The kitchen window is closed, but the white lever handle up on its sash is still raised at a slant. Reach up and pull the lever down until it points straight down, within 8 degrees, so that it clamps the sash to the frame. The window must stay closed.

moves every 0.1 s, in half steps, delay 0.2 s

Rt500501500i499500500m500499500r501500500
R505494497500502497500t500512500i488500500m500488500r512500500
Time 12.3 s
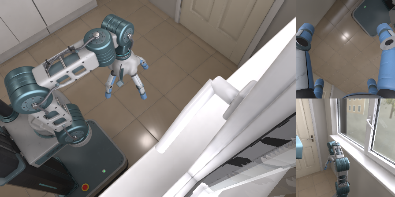C563 R477682362500600500433500574161t500407658i593500658m500593658r407500658e421626320

R511486492504506495500
R521476485506510491500t500511499i489500499m500489499r511500499
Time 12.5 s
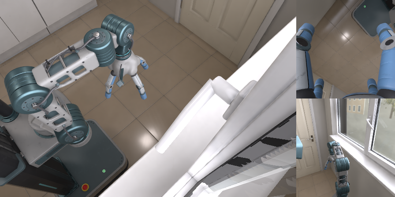C563 R477682362500600500433500574161t500408658i592500658m500592658r408500658e421626320

R528464478507516485500t500511499i490500499m500490499r510500499e481502501
R535452470509520481500t500511500i489500500m500489500r511500500e472504510
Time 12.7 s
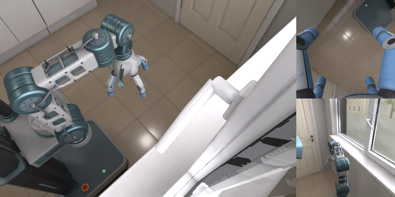C563 R479680361503600502435500576146t500418658i583500658m500583658r417500658e420626320

R540442467510524476500t500512500i488500500m500488500r512500500e469504512
R542436458510526473500t500513500i488500500m500488500r512500500e470506513
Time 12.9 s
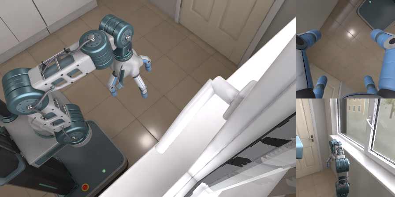C563 R483676359508600504440502580134t500425657i577500657m500577657r423500657e419626320

R542434456509528471500t500512500i488500500m500488500r512500500e471506518
R538434456508528473500t500512500i488500500m500488500r512500500e471506525
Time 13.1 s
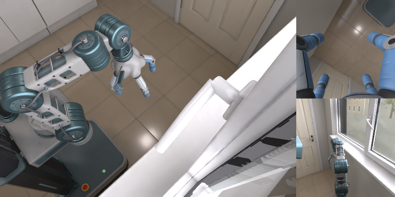C563 R487670355518598507448503585119t500432657i570500658m500570658r430500658e416626321

R534434454506528471500t500512500i488500500m500488500r512500500
R529432455505526469500t500505500i488500500m500488500r512500500
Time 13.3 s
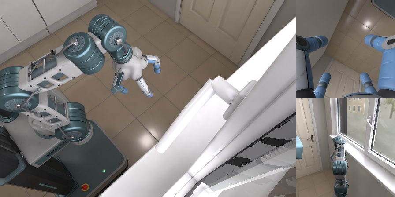C563 R492663350528596508457505590104t500440657i563500658m500563658r437500658e413627322

R527432454504526470500t500505500i495500500m500495500r505500500
R524432454502526472500i495500500m500495500r505500500
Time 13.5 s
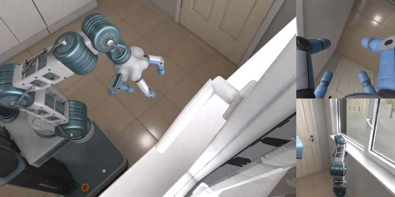C563 R496656346539592508467506594090t500447657i556500658m500556658r444500658e410627324

R520432452501528470500t500508499i490500498m500490498r510500498
R515432452500528468500t500501500i497500500m500497500r503500500
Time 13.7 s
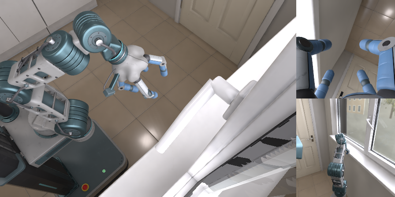C563 R499649341548587505476508597084t500449657i552500658m500552658r448500658e408628327

R513430452498526470500
R511428453495526469500i503500501m500503501r497500501
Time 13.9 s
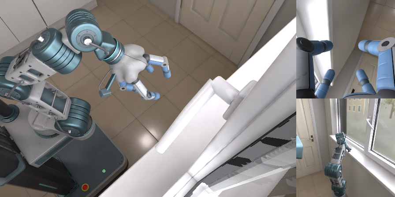C563 R501642336558582500487509599075t500453657i547500657m500547657r453500657e407629331

R507428451495526469500
R501428456494526470500
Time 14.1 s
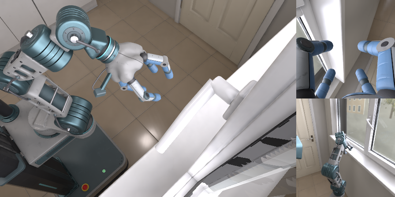C563 R502634331566575494497510599078t500451657i548500657m500548657r452500657e405630336

R497426451493526469500
R494426453491526470500
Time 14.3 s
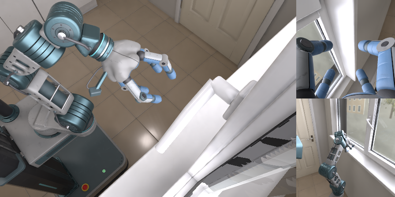C563 R503626326573567487507511599079t500451657i549500658m500549658r451500658e405630341

R489424454489528471500
R487424453487528470500
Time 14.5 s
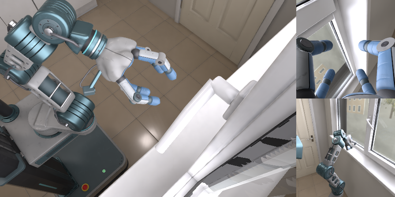C563 R503618320578559478518513598079t500451657i549500658m500549658r451500658e405631346

R485422454485526472500
R479422453483526473500
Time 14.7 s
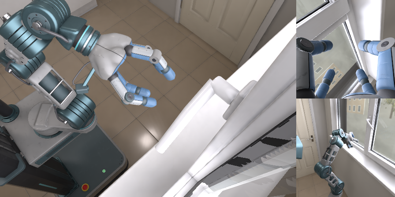C563 R502610315581549468529514595079t500451657i549500658m500549658r451500658e406631351

R474422452483526473500
R471424455482526474500
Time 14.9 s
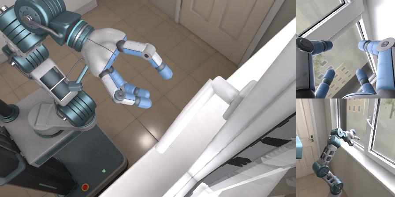C563 R500601310582539458539515591079t500451657i549500658m500549658r451500658e408631356

R467424453481528477500
R467430457482526478500
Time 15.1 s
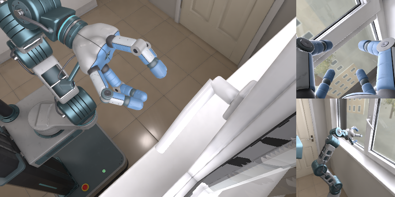C563 R498593305581529449548517586079t500451657i549500658m500549658r451500658e410631360

R469440463483522483500
R474454470485516486500
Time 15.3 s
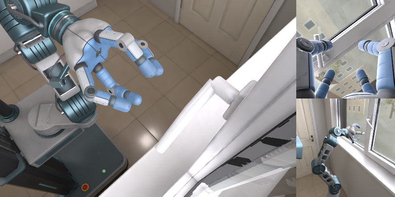C563 R494585300577519440558518580079t500451657i549500658m500549658r451500658e413631364

R479468478490512490500
R487482485494508495500
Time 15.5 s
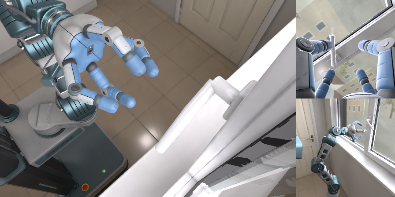C563 R491579296574511433564519574079t500451657i549500658m500549658r451500658e415631367

hold
R499498498499502498500
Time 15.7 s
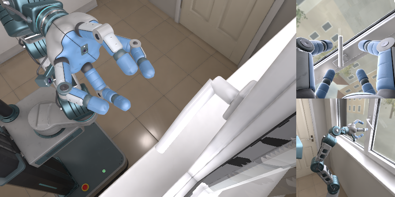C563 R489576294572507430568519571079t500451657i549500658m500549658r451500658e417631368

hold
hold
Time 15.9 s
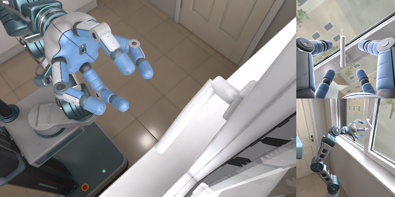C563 R489575293571506430568519571079t500451657i549500658m500549658r451500658e417630368

R499500498
hold
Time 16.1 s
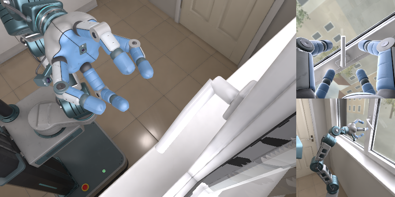C563 R489575293571505429569519570079t500451657i549500658m500549658r451500658e418630369

hold
R508498490t500507500i492500500m500492500r508500500
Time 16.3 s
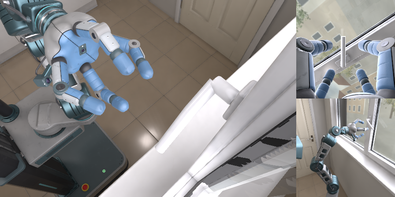C563 R489575293571505429569519570079t500451657i549500658m500549658r451500658e418630369

R518496480t500512500i488500500m500488500r512500500
R528496470t500512500i487500500m500487500r513500500e511476502
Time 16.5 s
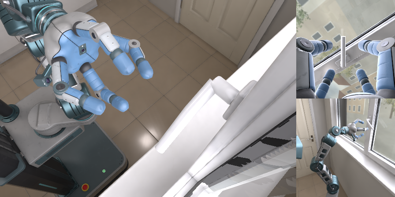C563 R489575293571505429569519570079t500451657i549500658m500549658r451500658e418630369

R531496468t500505500i496500500m500496500r504500500e502478496
R534498464500500497500t500507498i488500497m500488497r512500497e505486482
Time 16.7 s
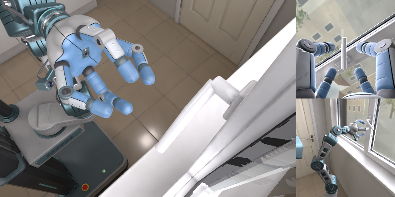C563 R491575290571506429569519570063t500459657i541500658m500541658r459500658e420629368

R537500455t500505500i495500500m500495500r505500500
R539500455t500507498i488500496m500488496r512500496
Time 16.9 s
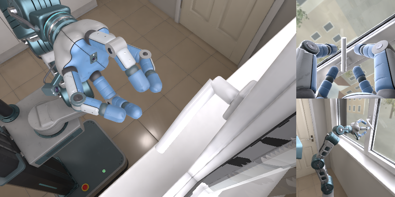C563 R495574287571506430568519571056t500463657i537500658m500537658r463500658e420626368

R536500465t500515494i477500490m500477490r523500490
R528498470t500503500i495500499m500495499r505500499
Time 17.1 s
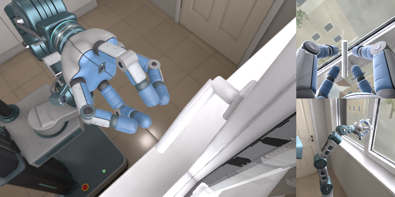C563 R499575282571506430569518571046t500467657i532500657m500532657r468500657e422626364

R523500474t500495503i509500504m500509504r491500504
R519502479i515500506m500515506r485500506
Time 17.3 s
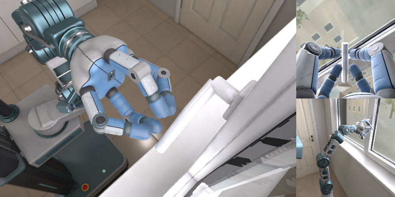C563 R502575279571506430569518571025t500476653i519500652m500519652r481500652e424625360

R514502488
R507500493
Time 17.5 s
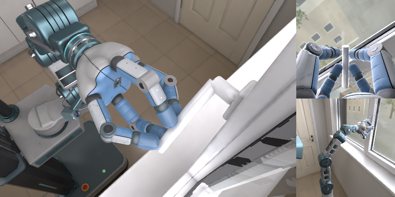C563 R505575276571506430569518570037t500470657i526500656m500526656r474500656e427626357

R504500495
hold
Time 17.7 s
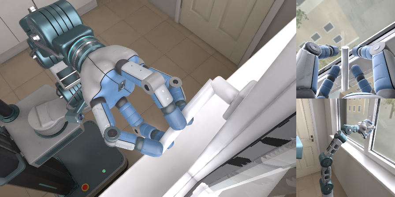C563 R506575275571505430569518570045t500468658i532500657m500532657r468500657e428626356

Rt500502500i499500500m500499500r501500500
Rt500505500i496500500m500496500r504500500
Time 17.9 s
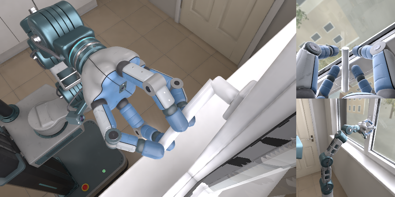C563 R506575274571505430569518570046t500467658i532500657m500532657r468500657e428626355

Rt500505500
Rt500505500i496500500m500496500r504500500
Rt500505500i496500500m500496500r504500500
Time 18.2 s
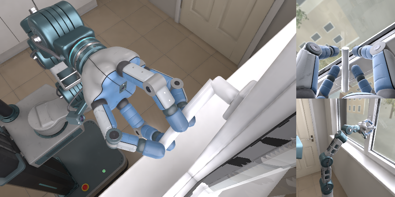C563 R506575274571505430569518570043t500469658i531500657m500531657r469500657e428626355

Rt500505500i496500500m500496500r504500500
Rt500506500i496500500m500496500r504500500
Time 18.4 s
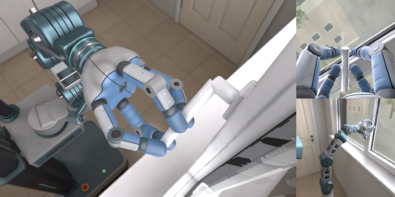C563 R506575274571505430569518570037t500473658i529500657m500529657r471500657e428626355

Rt500500499i496500500m500496500r504500500
Rt500499499i496500500m500496500r504500500
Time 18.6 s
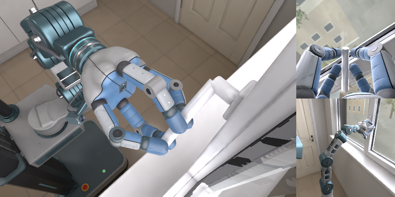C563 R506575274571505430569518570032t500475658i526500657m500526657r474500657e428626355

Ri501500500m500500501r505500500
Rt500508498i492500497m500493497r508500497
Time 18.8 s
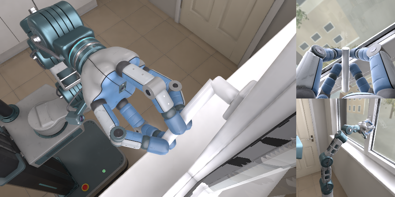C563 R506575274571505430569518570029t500476658i524500657m500524657r476500657e428626355

R500500500t500517493i479500489m500480489r520500489
Rt500524488i467500480m500468479r532500479
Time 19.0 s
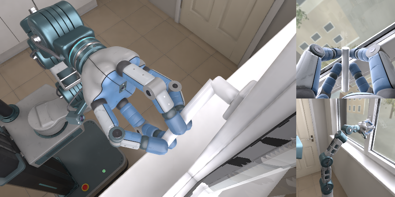C563 R506575275571505430569518570030t500475657i524500658m500524658r477500658e428626355

Rt500523487i468500479m500467479r532500478
Rt500516492i476500487m500476487r524500487
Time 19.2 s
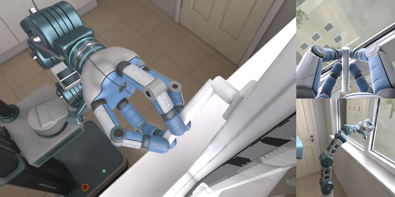C563 R506575274571505430569518570024t500479657i522500657m500522657r479500657e428626355

Rt500515493i478500488m500478488r521500488
hold
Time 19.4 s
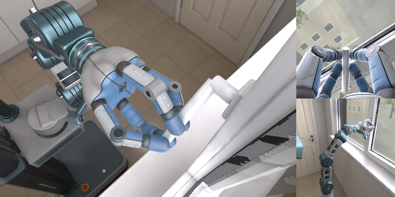C563 R506575274571505430569518570023t500479656i521500656m500521656r479500656e428626355

hold
R503506505507500493500
R507512507514500485500
R514520512521500478500t500517491i477501487m500476487r523501487
R519528516526498474500t500520489i476501485m500474484r526501484
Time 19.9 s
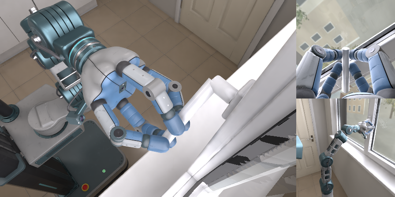C563 R506575274571505429569515570023t500479657i521500656m500521656r479500656e428626356

R524534520531498471500t500523488i473500483m500470482r529500482
R526534523533498470500t500524487i471500481m500469480r530500480
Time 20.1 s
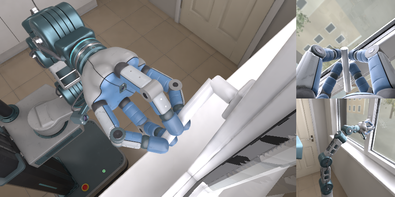C563 R507575275571503429570507571025t500478657i519500656m500521656r480500656e427626357

R528532526534498469500
R530530528534498469500
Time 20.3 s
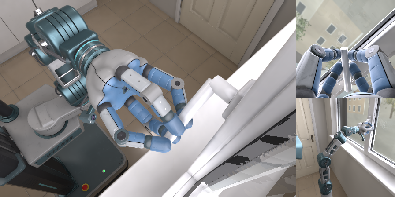C563 R508577276571502430570495571025t500478657i519500655m500521656r480500656e426626360

R532526529533496467500
R533524530533496467500
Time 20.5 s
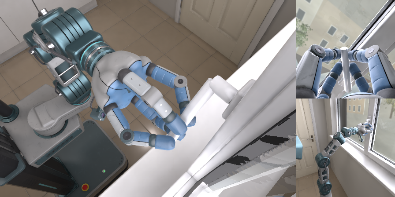C563 R510579277571502430569482570025t500478657i519500655m500521656r480500656e425626362

R535522532533496467500
R537518535535496466500
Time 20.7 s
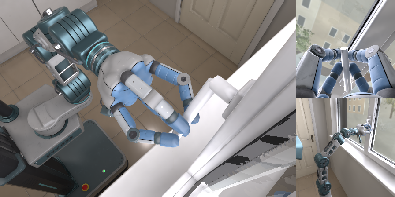C563 R511581279571501430567469568025t500478657i519500655m500521656r480500656e424626363

R537516535535496466500
R537512535533496467500
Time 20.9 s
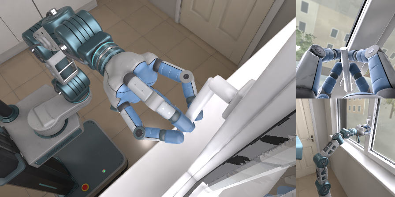C563 R513582281571500430563456564025t500478657i519500655m500521656r480500656e423626364

R536508534530496469500
R533506530526496472500
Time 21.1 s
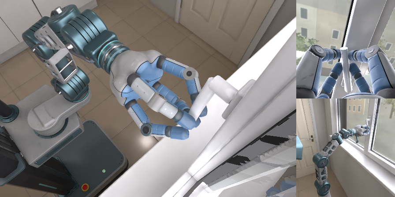C563 R515583283571500430558444559025t500478657i519500655m500521656r480500656e424626365

R530504528523496477500
R526502526518496480500
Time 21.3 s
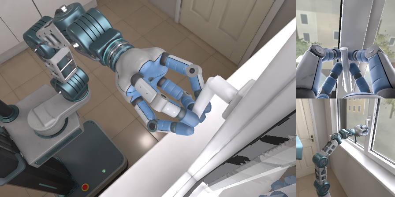C563 R517584284571499430553435554025t500478657i519500655m500521656r480500656e424626365

R523502523514496485500
R521502522512496486500
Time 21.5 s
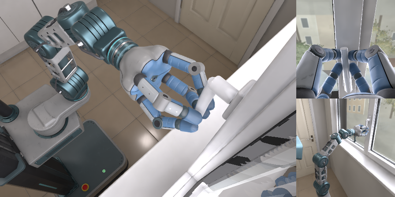C563 R519584286571499430548428550025t500478657i519500655m500521656r480500656e425626365

R519500521511496488500
R519500521509496489500
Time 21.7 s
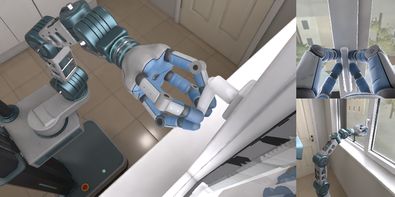C563 R520584286571499430546425548025t500478657i519500655m500521656r480500656e425626365

R519500521509496489500
R519500521509496489500
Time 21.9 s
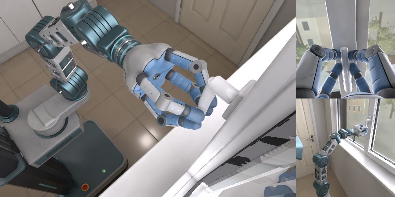C563 R520584286571499430545424547025t500478657i519500655m500521656r480500656e425626365

hold
R517500520509494491500
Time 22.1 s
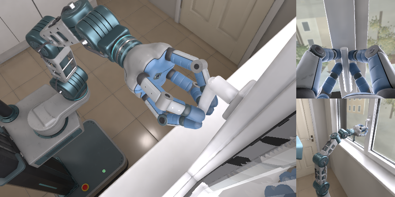C563 R520584287571498429544423546025t500478657i519500655m500521656r480500656e426626365

hold
hold
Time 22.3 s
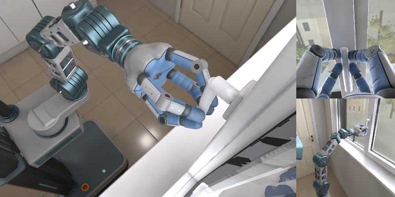C563 R520584287571498429544423546025t500477657i518500655m500521656r480500656e426626365

R514500517502496496500t500519491i478500487m500476486r523500487
R509502513498496501500t500507497i492500496m500491496r508500496
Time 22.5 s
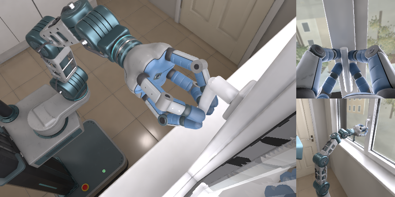C563 R520584287571499430544422546025t500477657i518500655m500521656r480500656e426626365

R506502508495496503500t500499500i501500500m500501500r499500500
R502502506495496506500t500496500i503500500m500503500r497500500
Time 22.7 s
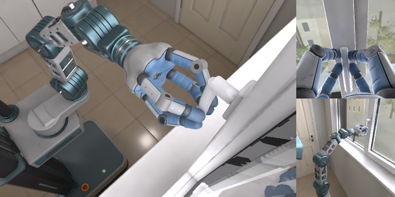C563 R520584287571499430544423547025t500477657i519500655m500521656r480500656e426626365

R502502503495498506500t500495500i504500500m500505500r496500500
R500500503496498505500t500483500i519500501m500519501r483500500
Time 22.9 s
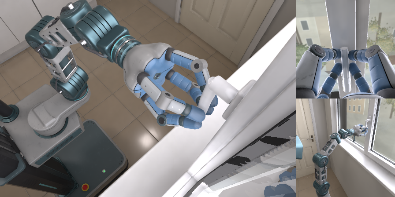C563 R520584287572499430546426549026t500477657i520500656m500522656r478500656e425626365

R490498507t500475499i529500501m500523501r473500499
R480498514t500481500i522500501r472500499
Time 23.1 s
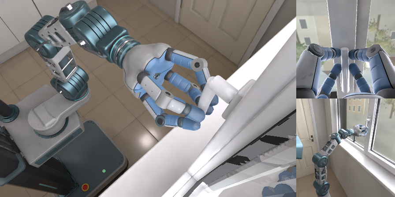C563 R520585287572499431548428551032t500473657i522500656m500524656r475500657e424626366

R471500525t500493500i511500500r488500500
R463500534i502500500r499500501
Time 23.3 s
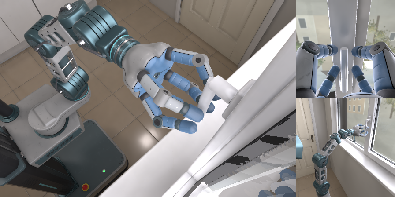C563 R520585288573499431548430552059t500460657i536500657m500537657r463500657e424626366

R452500543t500502500r504500501
R444500552
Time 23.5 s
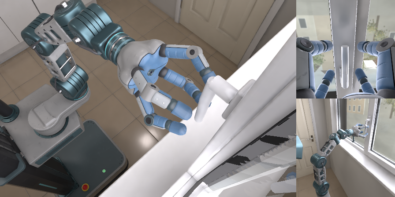C563 R517585290573499432548429552076t500451657i547500657m500546657r448500656e420626368

R441500556r502500500
R444500556
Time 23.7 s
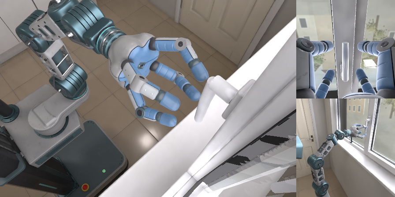C563 R512585294573499432548429552075t500452657i547500657m500547657r451500657e415625372

R455502547
R467500533
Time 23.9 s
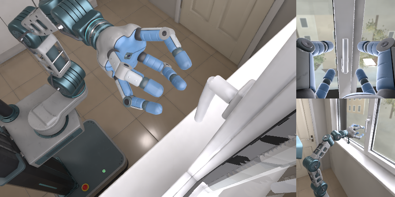C563 R506584300573499432548429552075t500453657i547500657m500547657r452500657e408626376

R483500514
R495502503
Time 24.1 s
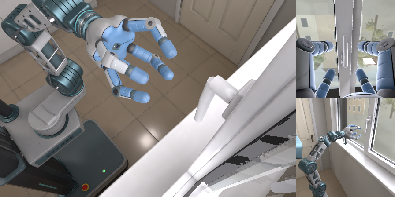C563 R500585306573499432548429552075t500453657i547500657m500547657r453500657e402626379

hold
hold
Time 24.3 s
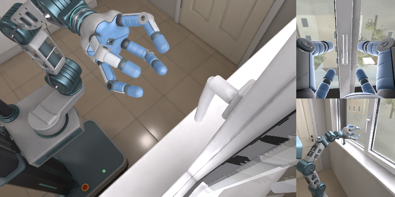C563 R498585308573499432548429552075t500453657i547500657m500547657r453500657e400626379

hold
hold
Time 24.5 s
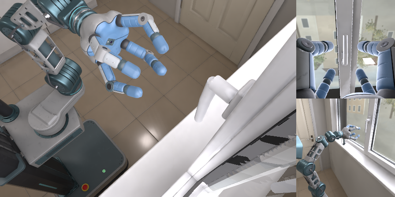C563 R498585308573499431548429552075t500453657i547500657m500547657r453500657e400626379

hold
hold
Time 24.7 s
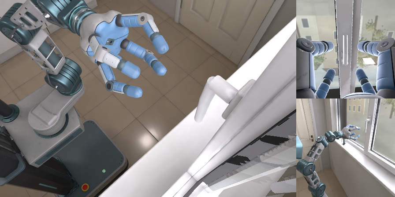C563 R498585308573499431548429552075t500453657i547500657m500547657r453500657e400626379

hold
hold
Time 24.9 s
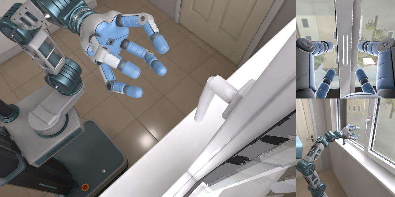C563 R498585308573499431548429552075t500453657i547500657m500547657r453500657e400626379

hold
hold
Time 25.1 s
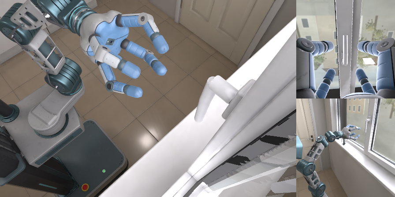C563 R498585308573499431548429552075t500453657i547500657m500547657r453500657e400626379

done
